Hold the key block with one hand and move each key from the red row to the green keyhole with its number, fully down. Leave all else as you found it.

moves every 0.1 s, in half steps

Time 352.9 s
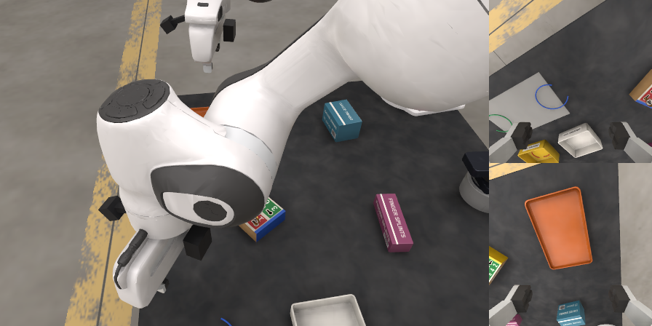C547 R478622446496600497514503599080e577507465 L471630323500600500540500592080e566514296

R500500500500500500460 L500500500500500500460
R500500500500508500460 L500500500500498500460
R500500497501522501460 L501500501500494500460
R501500493502538504460 L504500504500488500460
R499500489502552504460 L509500508500484500460
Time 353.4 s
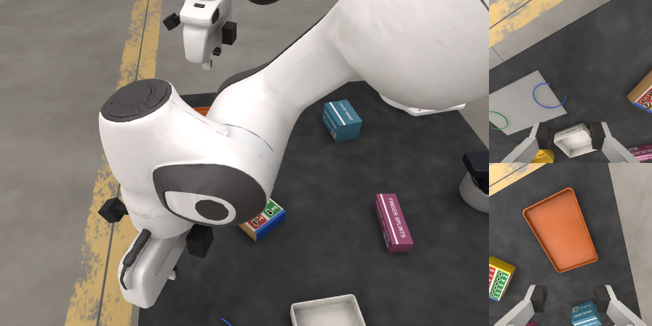C547 R478622445494600499535503593041e578507465 L472630324500600500534500594032e566514296

R499500486502558504468 L512500511500482500460
R502502480504560504500 L513500512500482500500
R502502477504562504500 L515500513500482503500
R500502473504562504500 L516502518500482508500
R501502472504560504500 L518502519502482515500
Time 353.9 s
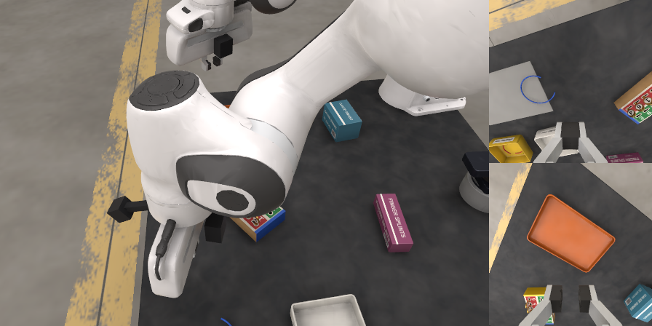C547 R478623439492599507582502557016e577508463 L476631328495600500516500599000e569513298

R503504470503560503500 L518504519502482521500
R501504469504560501500 L519502520503484524500
R503504467506560500500 L522504523503488524500
R504506463506560500500 L521504522503492524500
R504508463506560500500 L522506523503498524500
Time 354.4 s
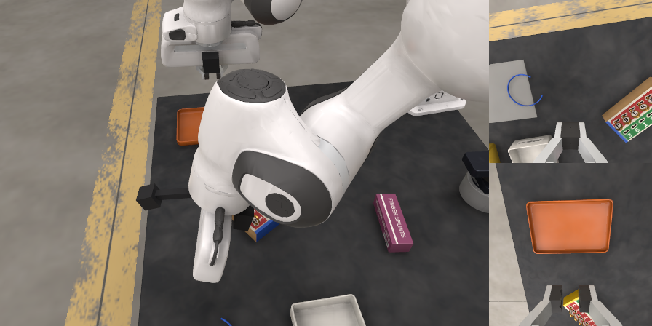C547 R479624430498599515600501501016e574510459 L481631334473596501504500600000e574510300

R504508460506560500500 L524506524501502525500
R502508459506560500500 L524506527500502524500
R502510462504554498500 L524508527502500521500
R504508469503546497500 L521508522502500518500e505506537
R503506473503540497500 L518508519501502514500
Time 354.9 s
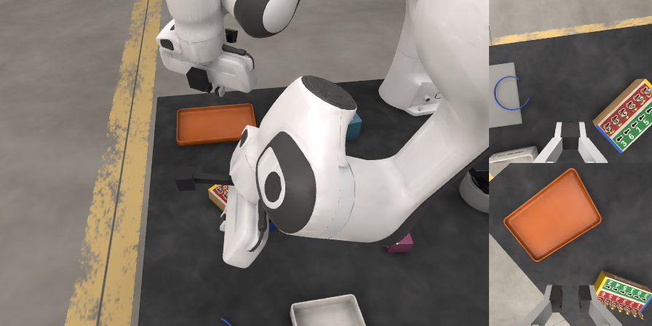C547 R480626420508598517587501451016e569513453 L488633341454589502504500600000e576510306

R501508472501536499500 L518508519499502513500
R501510472501536499500 L518508516501500514500
R503508473503536497500 L516508515501500514500
R503508470503538497500 L516510515498500514500
R504512460503548497500 L522512523498500517500
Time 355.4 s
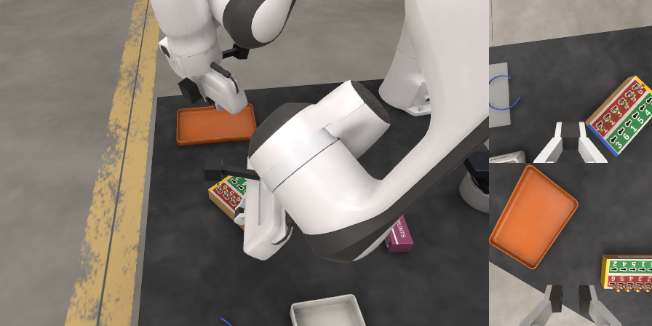C547 R481629412517597515562501422016e565516449 L493635346442581503505500600000e578511312

R503516455503556497500 L525512529501500523500
R505520450501560496500 L528512531501500525500
R503520449500560494500 L531514534500500524500
R503522449500560494500 L533514535500500524500
R503524446500560494500 L533516532500500524500
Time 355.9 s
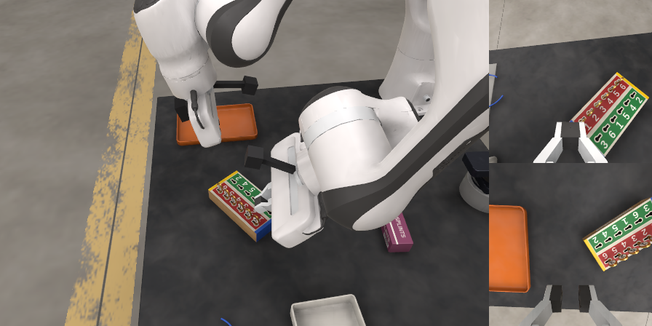C547 R482634398527596503508501400016e560522444 L502639355425566504505500600000e582510315

R503528446498560496500 L534518534500500524500
R502530450498562496500 L534520534501500525500
R502532450497562494500 L534524534501500525500
R503536452496560496500e493518478 L534528531500500524500
R504536457496560496500 L530528527501500525500
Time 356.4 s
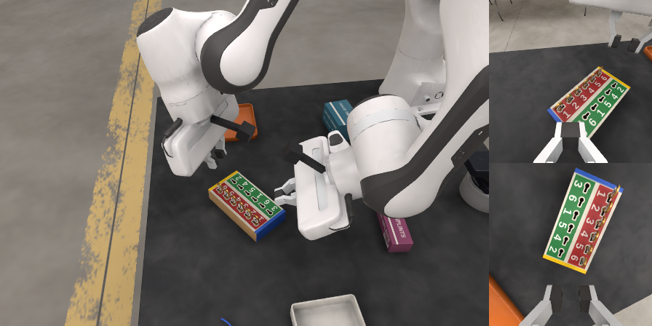C547 R483643384528595485450501414016e556528438 L511645364412546504505500600000e585514325

R501532466497558497500 L524524522501500525500
R499524480496546499500 L516518515499500518500
R501514487496530499500 L509512508499500513500
R500506494499516499500 L503506503
R501502499500504500500 L501502501500500503500
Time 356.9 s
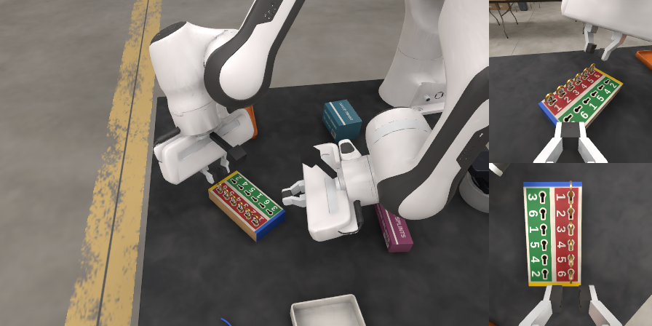C547 R483648379523594474424501434016e556529436 L514649366406535504505500600000e586519335

hold
hold
R499506499 L499522499
R499514499499498501500 L500542497
R500524500 L500540497
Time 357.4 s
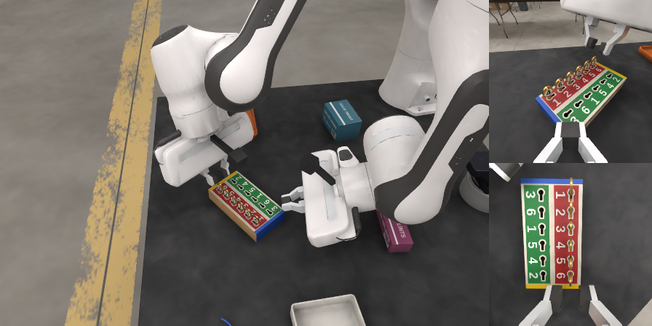C547 R482650379522594474425499433016e555530436 L514655366406534504505500600000e584523339

R500526500 L500526500
R500526500 L500516500
R497518500 L500510500
hold
R500502500
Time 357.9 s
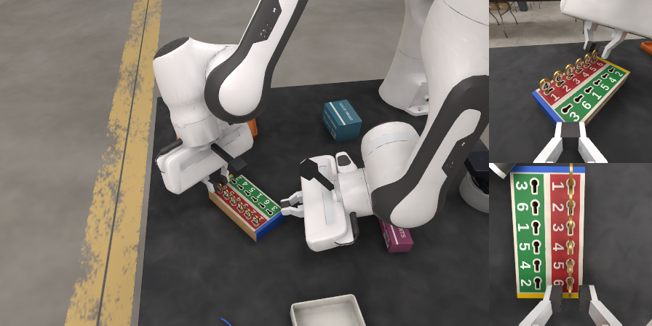C547 R482655379522594474425499433016e553533435 L513657366406534505505500600000e583526342

hold
hold
R500500500500500500484
hold
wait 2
R500494500
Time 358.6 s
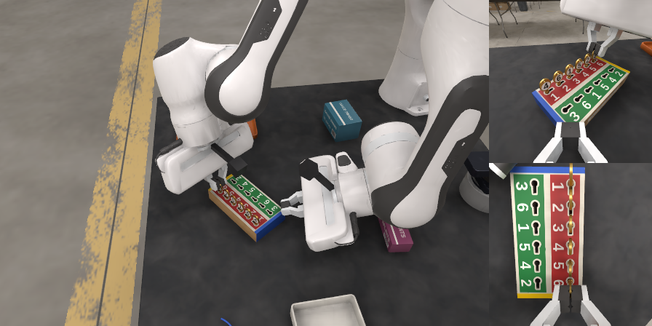C547 R482655379523594474425499434002e553533435 L513657366406534505505500600000e583526342

R500484500
R500470500
R500460500
R507460498
R523472499
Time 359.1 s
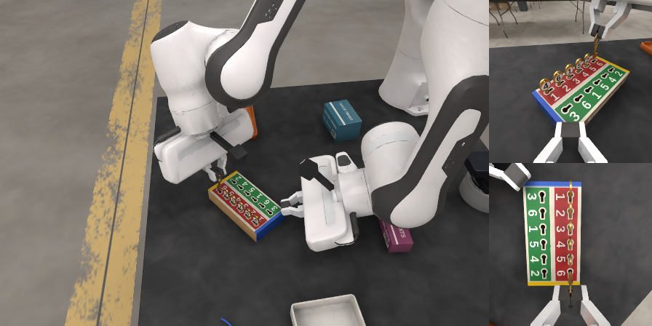C547 R482648379522594474425499434001e556529436 L513657366406534505505500600000e583526342

R539484487
R551490468
R561494453
R564498447 L501504499
R561504450
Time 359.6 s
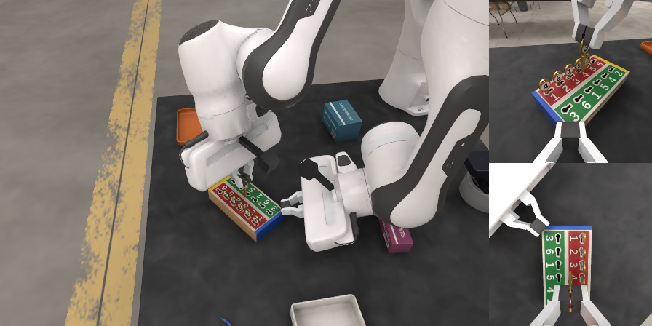C547 R497644370522594474425499434001e563524435 L513657366406534505505500600000e583526342

R553508459501500499500
R541512475
R531516496
R516514506
R507506504
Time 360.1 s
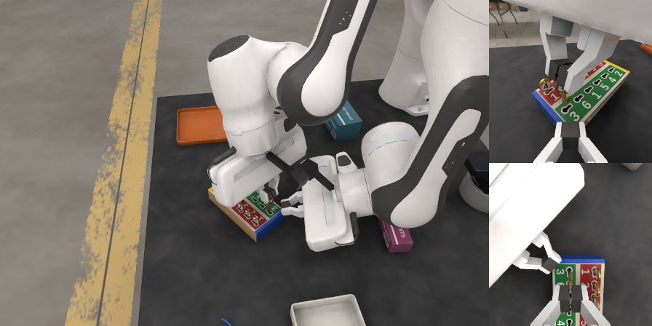C547 R508647365523594474425500434001e566523433 L513657366406534505505500600000e583526342

hold
hold
R499504499
R499510499
R500514500
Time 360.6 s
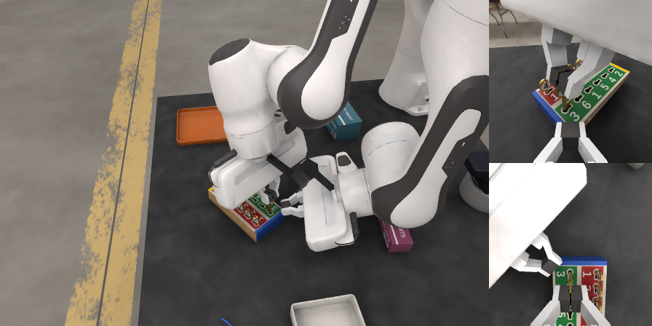C547 R508649365523594474425500434001e566524433 L513657366406534505505500600000e583526342

R499514501
R499518501
R499524501
R501522501
R500516500
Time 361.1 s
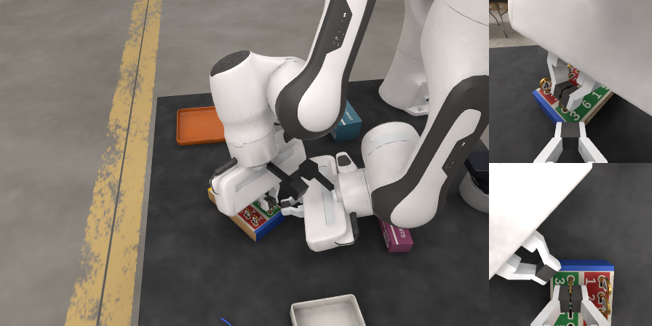C547 R508654365523594474425500434001e563526431 L513657366406534505505500600000e583526342

R500510500
R500508500
hold
hold
R500504500500500500514
hold
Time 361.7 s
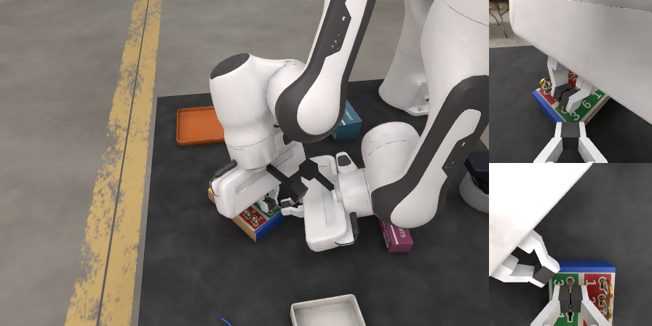C547 R508655365523594474425500434008e563527431 L513657366406534505505500600000e583526342

hold
hold
R500496500
R499486501
R496476504
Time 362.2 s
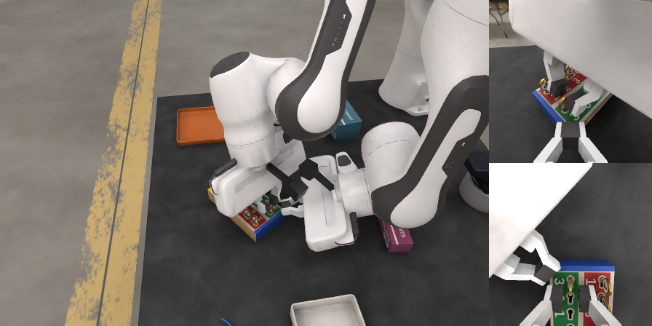C547 R507654365523594474425500434015e563527431 L513657366406534505505500600000e583526342

R486472512501500501500
R474472520504500504500
R453482522504500504500
R434494522504500504500
R426508525504500504500
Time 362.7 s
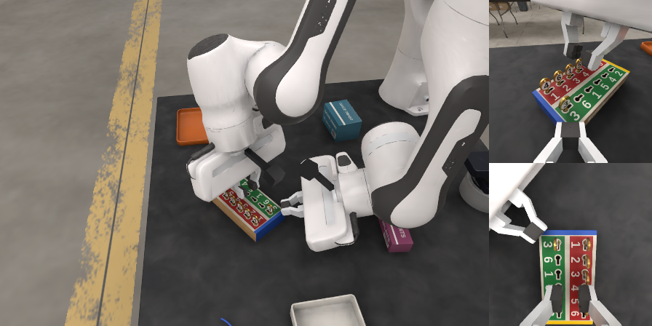C547 R495649371520596478425500434015e562526433 L513657366406534505505500600000e583526342

R432516522504500504500
R453526519504500504500
R474532517
R488530510
R496522504501502501500
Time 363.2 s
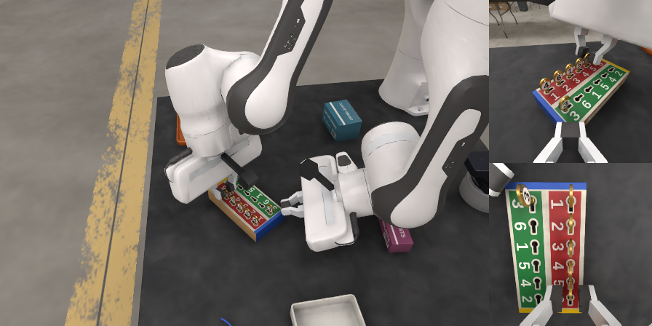C547 R486656375518596480425500434015e556532431 L513657366406534505505500600000e583526342

R501510499
hold
hold
R500500500
R500500500499500501484
hold
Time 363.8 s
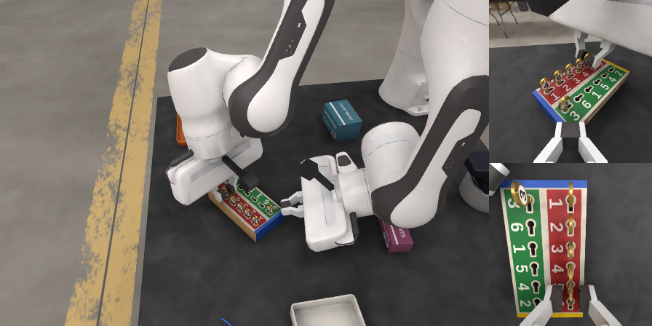C547 R486657375517597480425500434015e556533431 L513657366406534505505500600000e583526342

R500500500500500500500
R500500500
hold
hold
R500498500
R500488500
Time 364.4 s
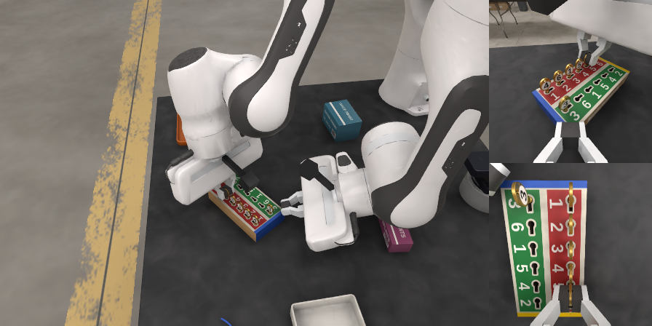C547 R486657375517597480425500434002e556533431 L513657366406534505505500600000e583526342

R500476500
R499464499
R501460501
R506468514
R513486528
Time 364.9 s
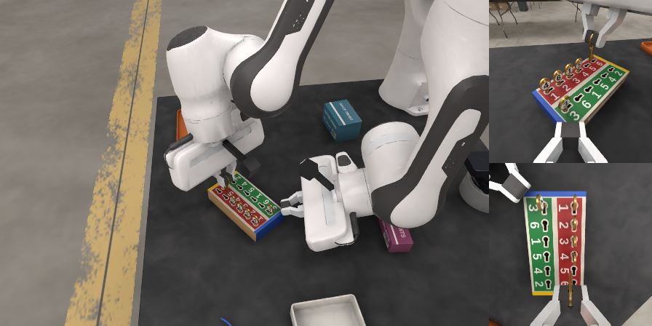C547 R487648377517597480425500434002e559528434 L513657366406534505505500600000e583526342

R509496535
R502500534
R506508532
R514512526
R511508515
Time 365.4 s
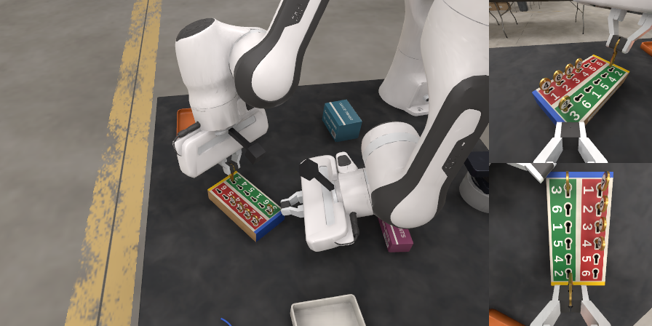C547 R489650385517597480425500434002e561525437 L513657366406534505505500600000e583526342

R504502504
hold
hold
R499504499500498500500
R499508499
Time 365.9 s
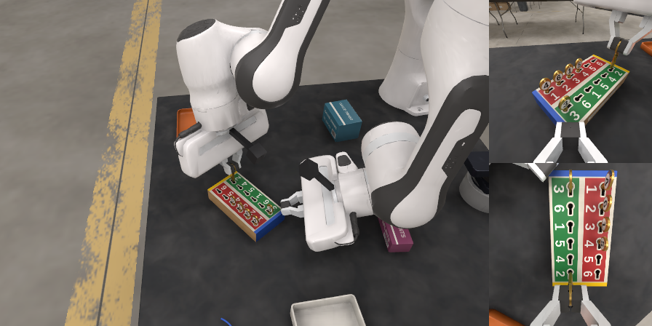C547 R489650385517597481426500433002e561525437 L513657366406534505505500600000e583526342

R500512500
R500514500
R500520500
R500524500
R500522500
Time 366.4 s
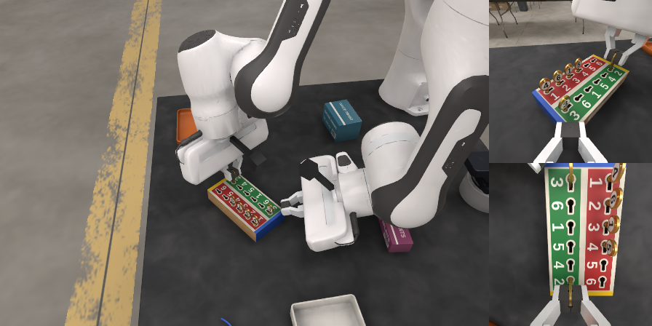C547 R490655385517597481425500433002e558527436 L513657366406534505505500600000e583526342

R500516500
R500508500
R500506500
hold
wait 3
R500502500500500500514
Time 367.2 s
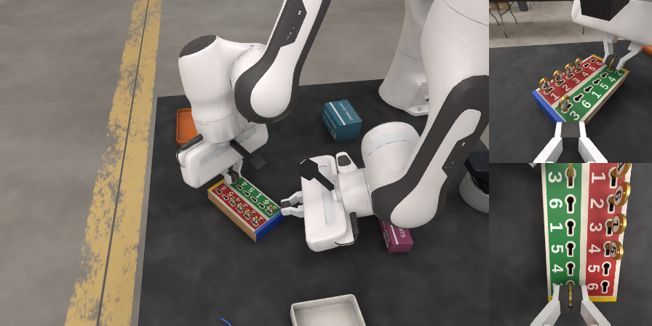C547 R489657385517597481425500433002e557528435 L513657366406534505505500600000e583526342

hold
hold
hold
R500492500
R501480499
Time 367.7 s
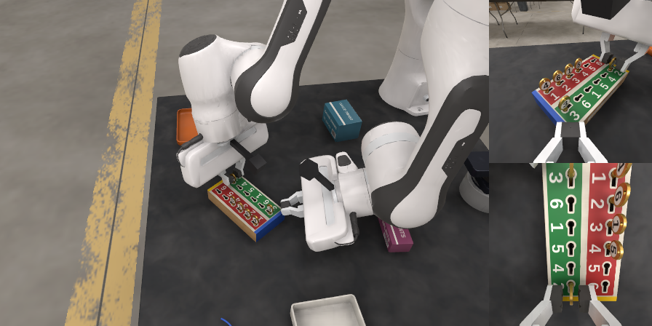C547 R490656385517597481425500433016e557528435 L513657366406534505505500600000e583526342

R503472494
R507468490
R505472477
R495482458e509504481
R493496448
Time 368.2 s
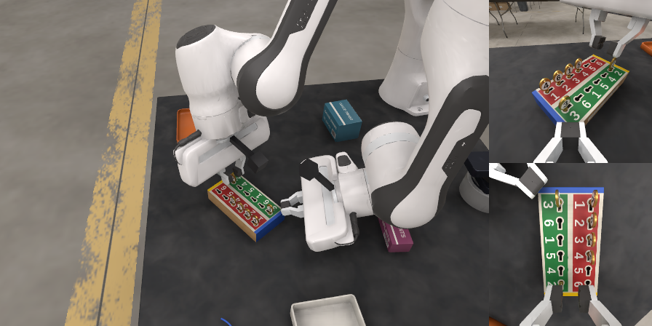C547 R490650378517597481425500433016e561526435 L513657366406534505505500600000e583526342

R493506448
R495516461
R502526474
R502530489
R504526496
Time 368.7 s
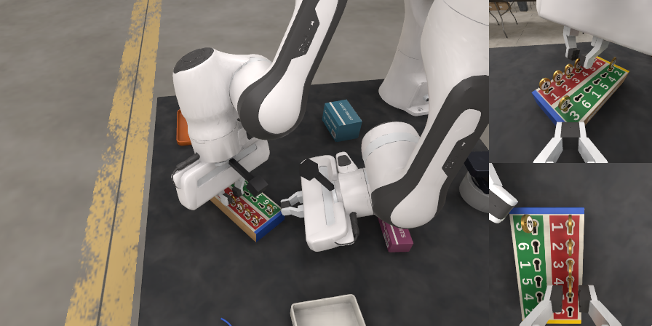C547 R489655371517597481426500433016e558532429 L513657366406534505505500600000e583526342

R501516499
R500506500
hold
hold
hold
R500500500500498500484
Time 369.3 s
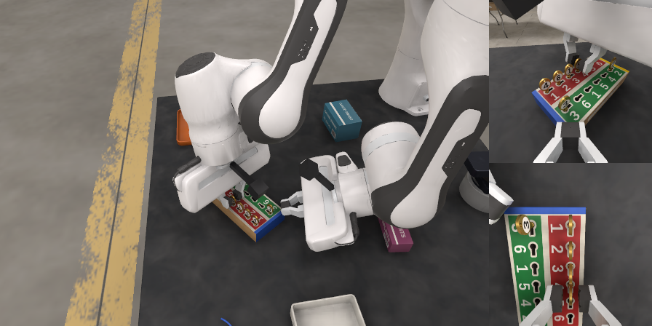C547 R490657370517597481426500433016e558533429 L513657366406534505505500600000e583526342

hold
hold
hold
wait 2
R500494500
R500484500
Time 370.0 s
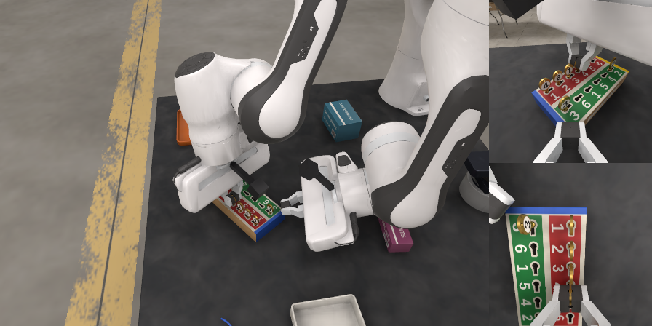C547 R490656371517597481426500433002e558532429 L513657366406534505505500600000e583526342

R500470500
R500460500
R506462505
R516478515
R521492519
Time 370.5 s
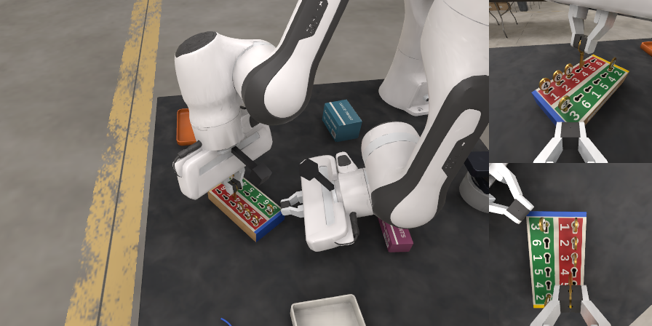C547 R491648372517597481426499433002e562527432 L513657366406534505505500600000e583526342

R519498517
R519504517
R521510519
R516510515
R507504507
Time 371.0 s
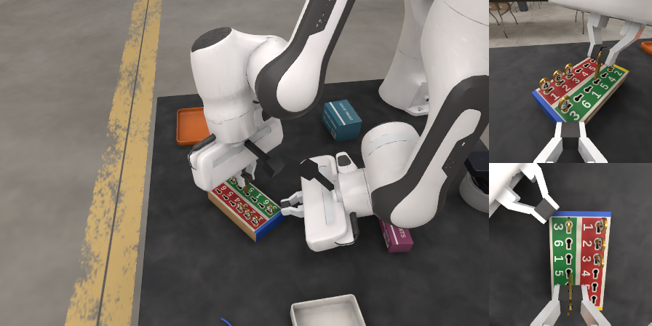C547 R497649377517597481426499433002e564524434 L513657366406534505505500600000e583526342

hold
hold
R500504500
R501508499
R501512499
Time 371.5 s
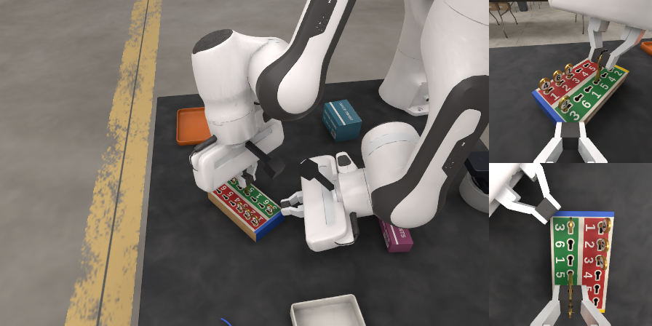C547 R497650377517597481426500433002e564524434 L513657366406534505505500600000e583526342

R500514500
R500520503
R500524500500502500500
R500522500
R500516500
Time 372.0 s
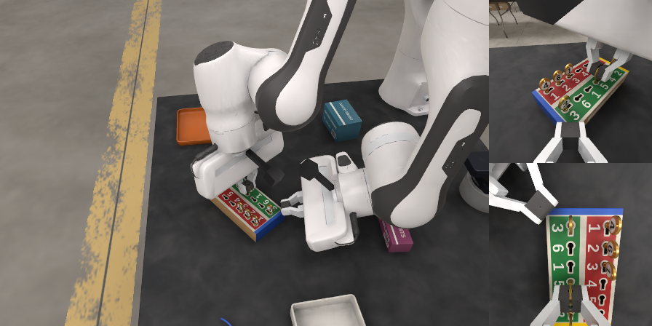C547 R497656377517597481425500433002e561527432 L513657366406534505505500600000e583526342

R500510500
R500506500
hold
hold
R500502500500500500514
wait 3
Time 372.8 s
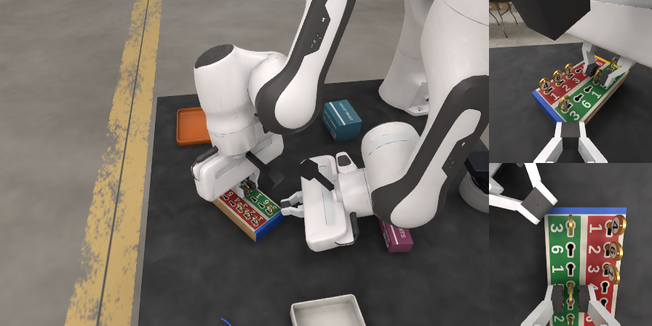C547 R497657377517597481425500433016e561528432 L513657366406534505505500600000e583526342

hold
R500500500
R500494500
R500482500
R500470497
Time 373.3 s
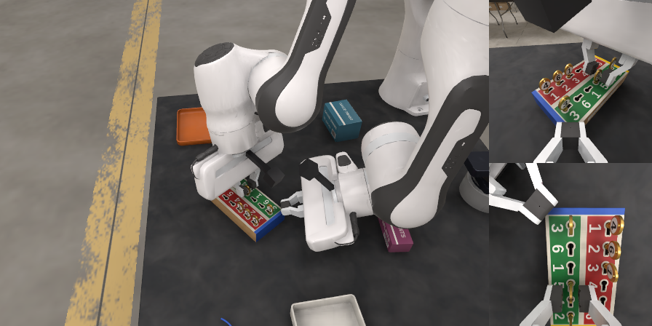C547 R497655377517597481425500433016e561527432 L513657366406534505505500600000e583526342

R501468493
R498474485
R489482471
R481494461
R483506460
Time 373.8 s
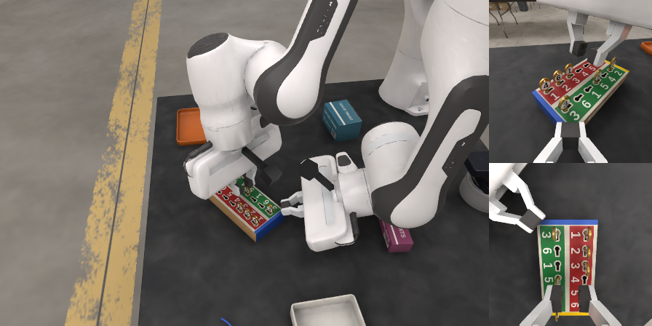C547 R495649371517597481425500433016e563526432 L513657366406534505505500600000e583526342

R487518469
R496528483
R500530494
R500524497
R500516500
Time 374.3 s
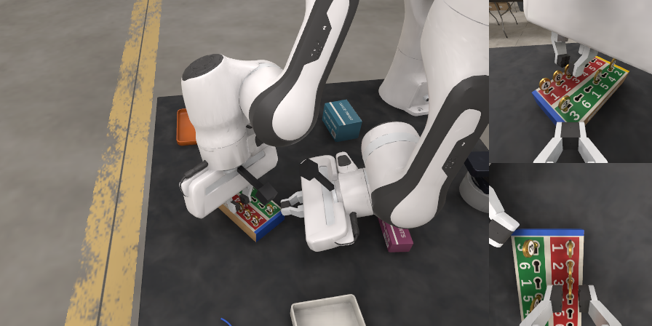C547 R493656366517597481426500433016e559532428 L513657366406534505505500600000e583526342

R501508501
hold
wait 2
R500500500500500500484
hold
hold
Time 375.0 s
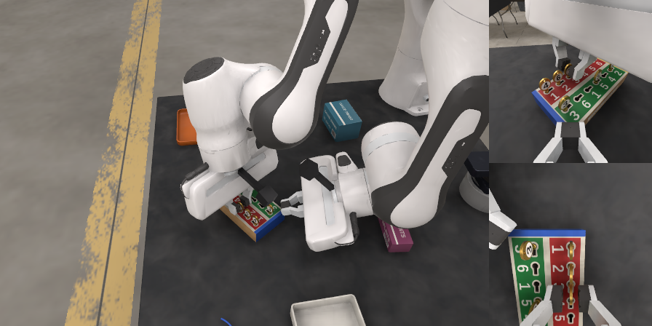C547 R493657366517597481425500433009e559532428 L513657366406534505505500600000e583526342

hold
hold
hold
R500494500
R500482500
R500468500
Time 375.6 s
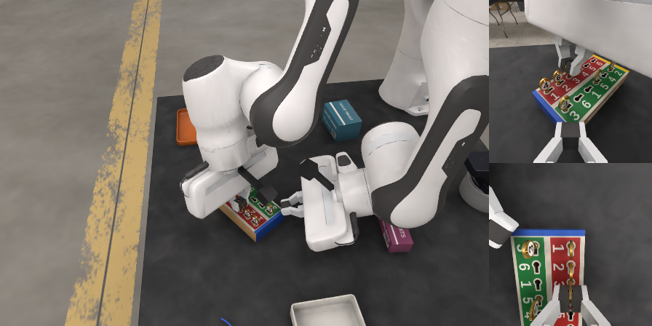C547 R493656367517597481425500433002e560531428 L513657366406534505505500600000e583526342

R500458500
R504462504
R515478513
R524494519
R521500516
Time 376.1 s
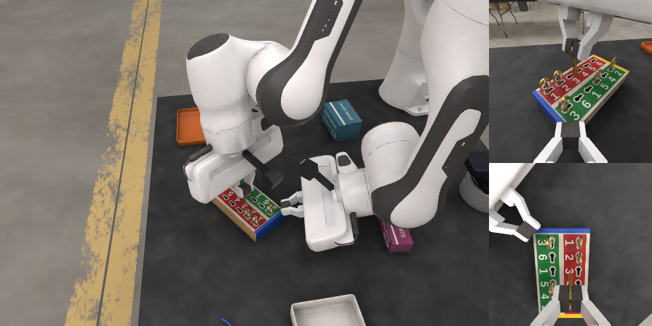C547 R496648369517597480425500433002e564526432 L513657366406534505505500600000e583526342

R518504516
R521510519
R518510516
hold
hold
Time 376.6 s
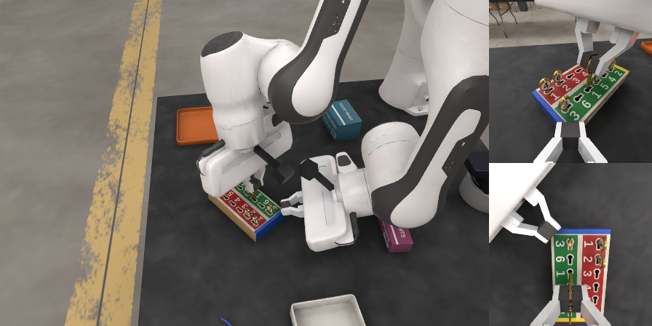C547 R501649373517597480425500433002e565523433 L513657366406534505505500600000e583526342

R500500500
hold
R500502500
R500506500
R501510501
R500512500
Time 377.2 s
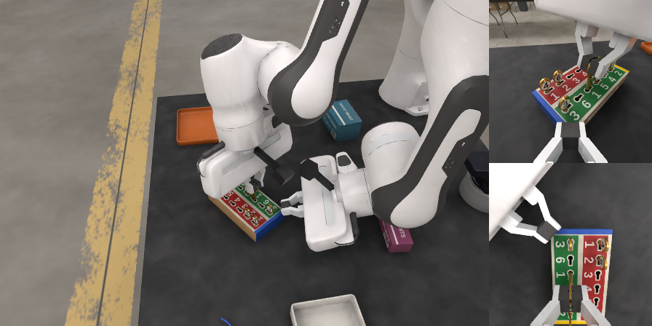C547 R501650373517597481426500433002e565524433 L513657366406534505505500600000e583526342

R500516500
R500522500
R500524500
R500520500
R500512500
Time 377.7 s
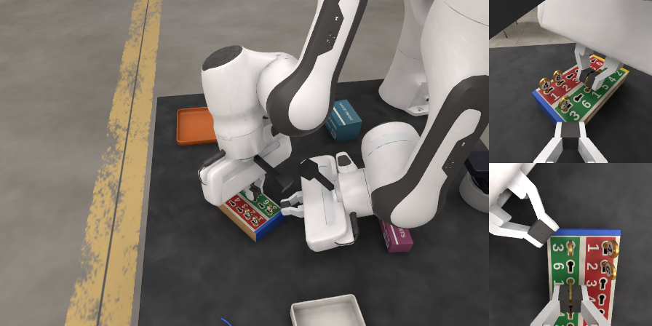C547 R500656373517597481425500433002e562527431 L513657366406534505505500600000e583526342

R500508500
R500506500
hold
hold
R500502500501500501514
hold
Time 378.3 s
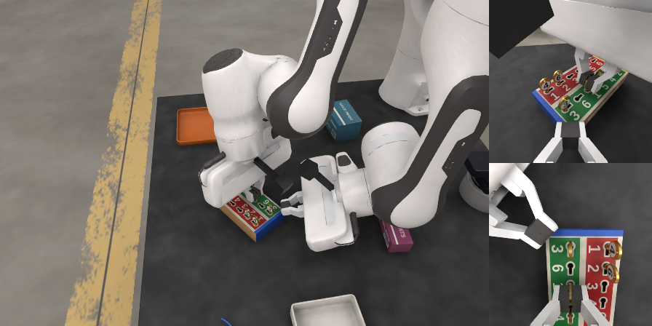C547 R500657373517597481425500433004e562527431 L513657366406534505505500600000e583526342

hold
hold
R501492499
R501480499
R500472497
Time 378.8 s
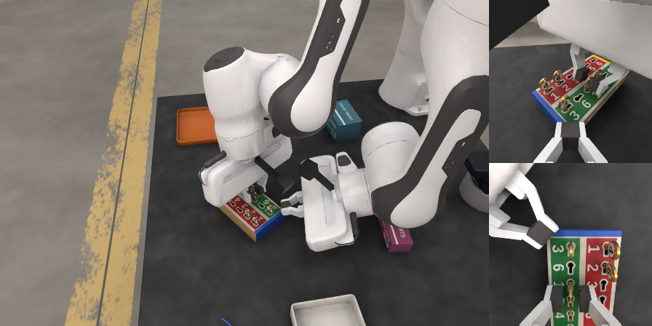C547 R501655373517597481425500433016e563526431 L513657366406534505505500600000e583526342

R501470496
R498474485
R487482469
R481496461
R481506461
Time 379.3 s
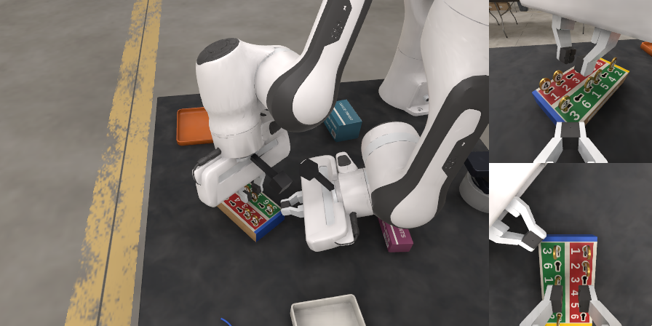C547 R498649367517597481425500433016e564526430 L513657366406534505505500600000e583526342

R486518471
R495526485499500499500
R503530494
R501524499
R501518499
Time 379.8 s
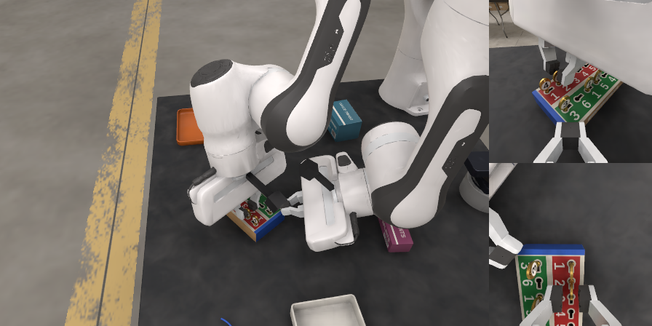C547 R497656363518597481426501433016e561532427 L513657366406534505505500600000e583526342

hold
hold
hold
R500500500500500500484
hold
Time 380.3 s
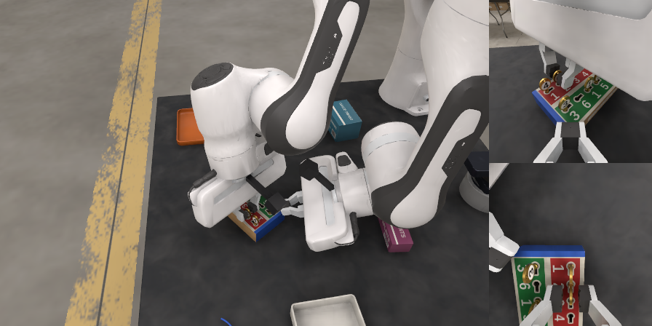C547 R497657362517597481425500433011e560532426 L513657366406534505505500600000e583526342

hold
hold
R500494500
R500482500
R500470500
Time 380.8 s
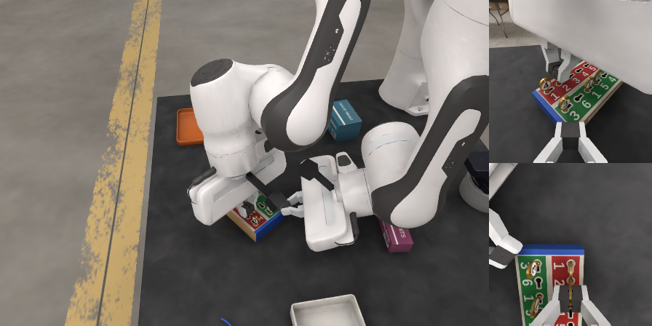C547 R497654362517597481425500433002e561531427 L513657366406534505505500600000e583526342

R500460500
R506462505
R516476515
R522492520
R519500517
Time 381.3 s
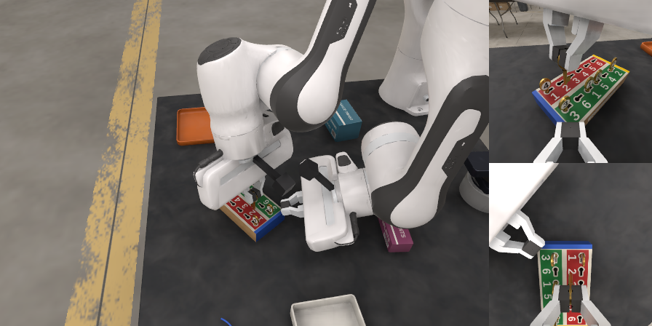C547 R501647365517597481425500433002e565525430 L513657366406534505505500600000e583526342

R518504516
R521512519
R516510515
R507506507
hold
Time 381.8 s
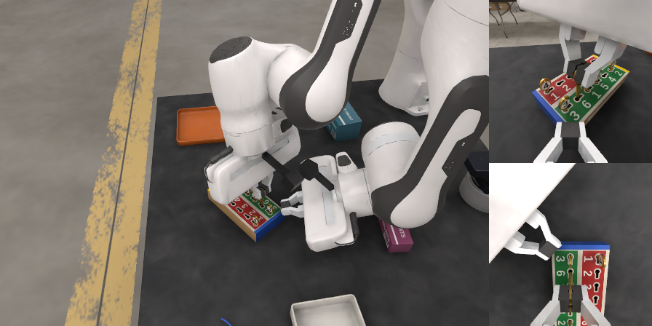C547 R504649369517597481425500433002e566523432 L513657366406534505505500600000e583526342

R500500500
hold
R500502500
R501506499
R501508499
R500512500
R500518500
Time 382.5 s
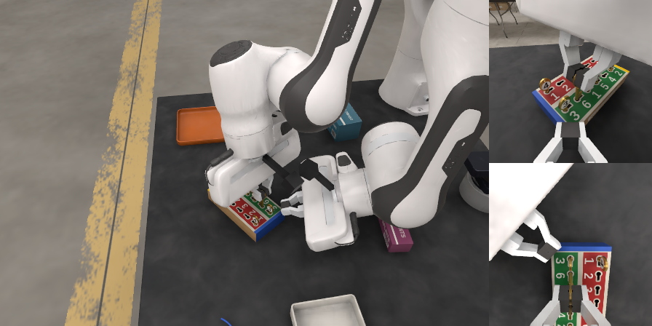C547 R504651369517597481425500433002e566524431 L513657366406534505505500600000e583526342

R500524500
R500522500
R500518500
R500512500
R501510501
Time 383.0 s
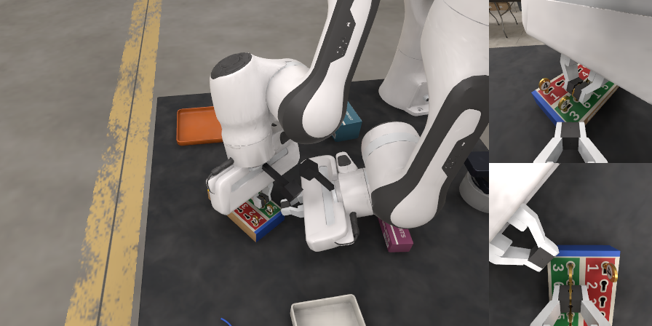C547 R504656369517597481425500433002e563527429 L513657366406534505505500600000e583526342

hold
hold
R500504500500500500514
hold
hold
hold
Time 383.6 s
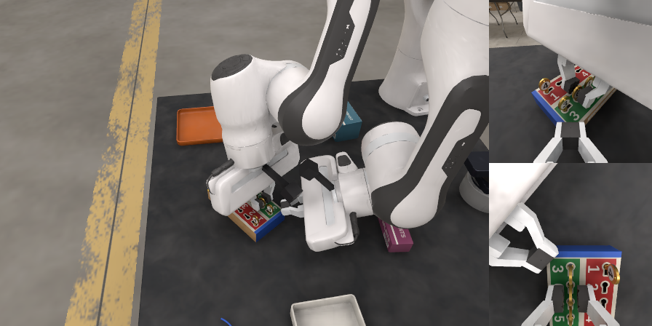C547 R504657369517597481425500433016e563528429 L513657366406534505505500600000e583526342

hold
hold
R500492500
R500480500
R500470497
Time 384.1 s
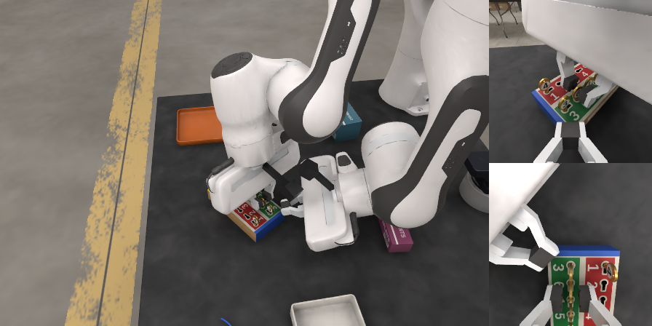C547 R504655369517597481425500433016e564526430 L513657366406534505505500600000e583526342

R503468494497500497500
R498472485496500496500
R486480471496500496500
R481492461496498496500
R481504461496500496500
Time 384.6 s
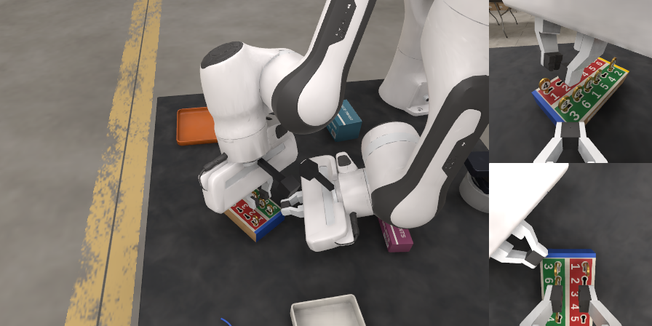C547 R502649363520595478426500433016e564526430 L513657366406534505505500600000e583526342

R487516469496500496500
R495526482496500496500
R501530493
R501526499497500500500
R500516500
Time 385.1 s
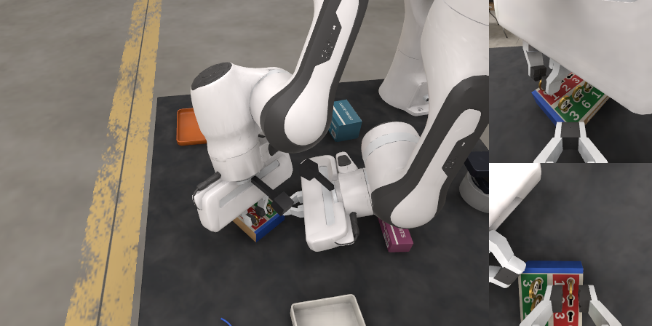C547 R501655358523594475426500433016e560532427 L513657366406534505505500600000e583526342

R500506500
hold
hold
hold
R500500500500500500484
hold
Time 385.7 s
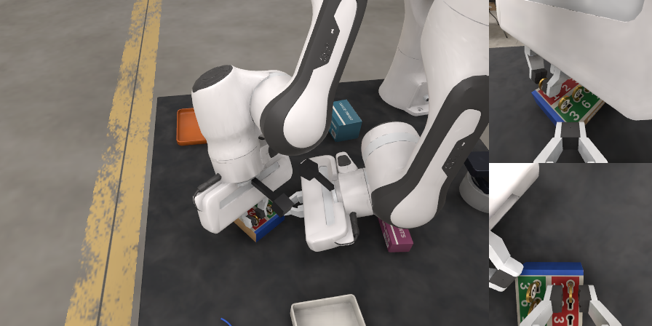C547 R501656358523594475426500433010e559532427 L513657366406534505505500600000e583526342

hold
hold
R500494500
R500482500
R500470500
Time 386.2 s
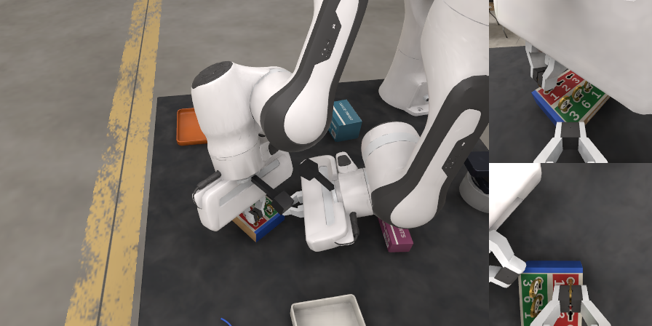C547 R501653358523594475426500433002e560531428 L513657366406534505505500600000e583526342

R500460500
R500460508
R501470520
R496484534
R484492547e503488514
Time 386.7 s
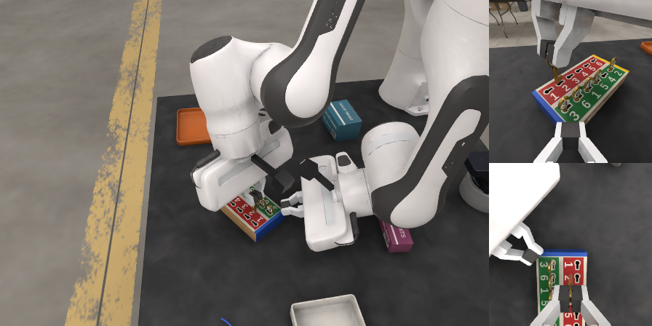C547 R500646364522594475426499433002e563526432 L513657366406534505505500600000e583526342

R471494555
R467498557
R469502555
R475506548
R488512537
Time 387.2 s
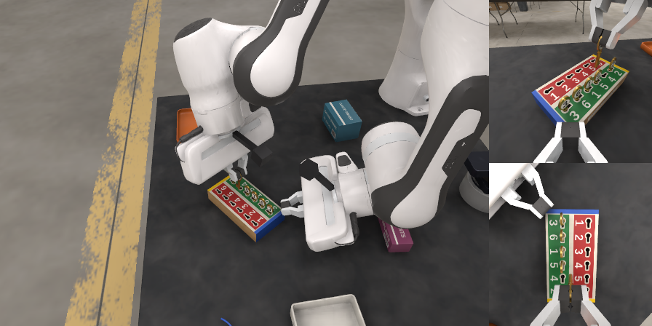C547 R492646378523594474426500433002e561524437 L513657366406534505505500600000e583526342

R500518527
R508516515
hold
R501500501
hold
hold
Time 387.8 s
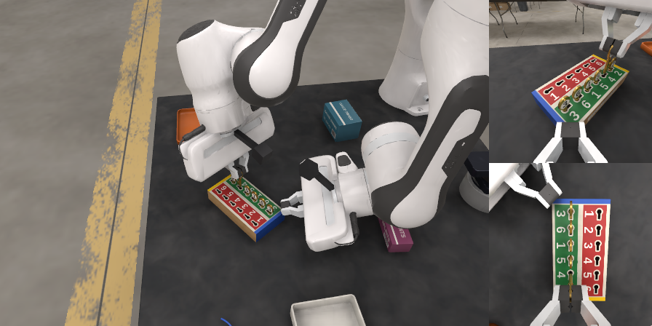C547 R493648381523594475426500433002e561524437 L513657366406534505505500600000e583526342

R500504500
R500506500
R500510500
R500514500
R501522499
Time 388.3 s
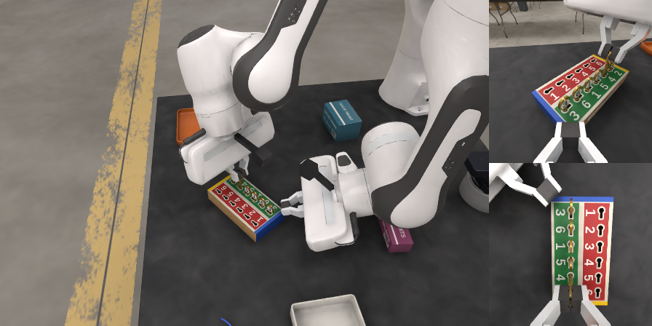C547 R493651381523594475426500433002e560525437 L513657366406534505505500600000e583526342

R500524500
R500520500
R500516500
R500512500
R500506500
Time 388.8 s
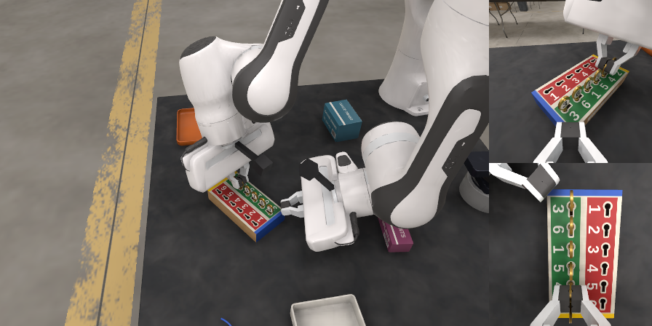C547 R493656381523594475426500433002e558528435 L513657366406534505505500600000e583526342

hold
hold
R500500500500500500514
hold
hold
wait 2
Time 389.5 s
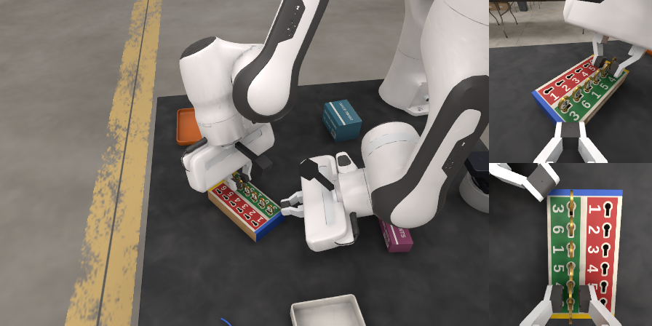C547 R493656381523594475426500433016e558528435 L513657366406534505505500600000e583526342

hold
R500496500
R500484500
R500474500 L501496499
R500468500 L501482499
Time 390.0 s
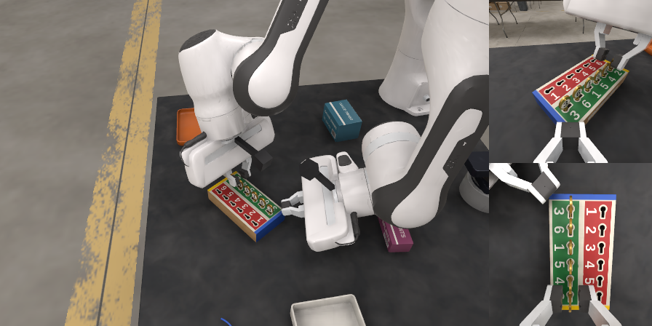C547 R493652381522594475426499433016e559526436 L514657366406534505505500600000e583526341

R503470508501500499540 L504472498498500496540
R505470521501500499540 L514472499498500490540
R510460542500500500540 L528466499499500483540
R517440561500500500540 L542452498500500476540
R520432570500500500540 L548440498500500473540
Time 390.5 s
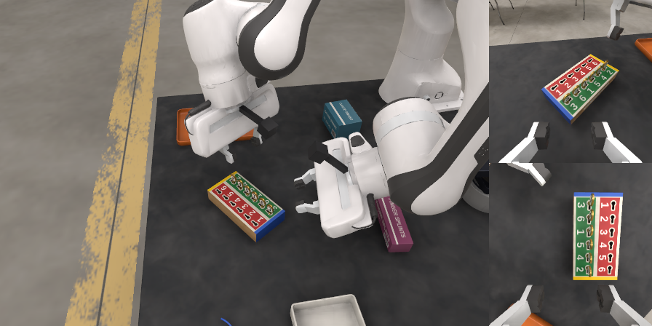C547 R496639392522594475426500433062e566518443 L521646366412547504505500600049e587515329

R520440567 L551436498499500472538
R517456553 L548440498497500470500
R510474536 L542448498497500470500
R507490522 L534462498499498475500
L525478499500498479500
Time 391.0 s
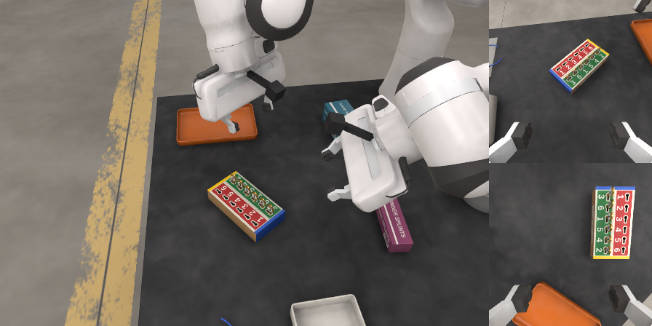C547 R500631403522594475426500433080e575510452 L533632365426568503505501600080e596504305

L517492499499500486500
L506496500500500494500
L500500500
hold
hold
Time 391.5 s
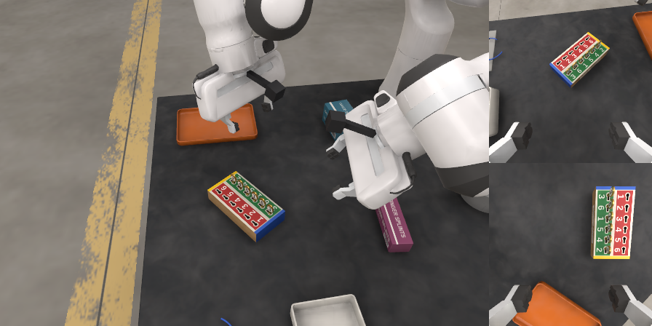C547 R500631403523594475426500433080e575511452 L534631365429571503505501600080e597503302

hold
hold
hold
hold
hold
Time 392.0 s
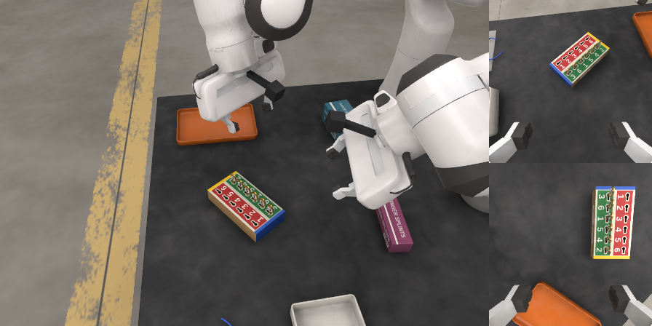C547 R500631403523594475426500433080e575511452 L534631365429571503505501600080e597503302

hold
hold
hold
hold
hold
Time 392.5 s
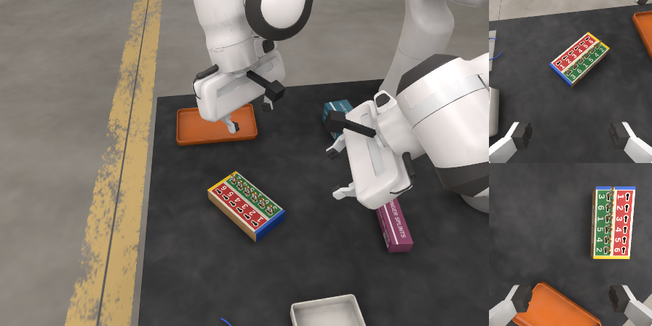C547 R500631403523594475426500433080e575511452 L534631365429571503505501600080e597503302

done
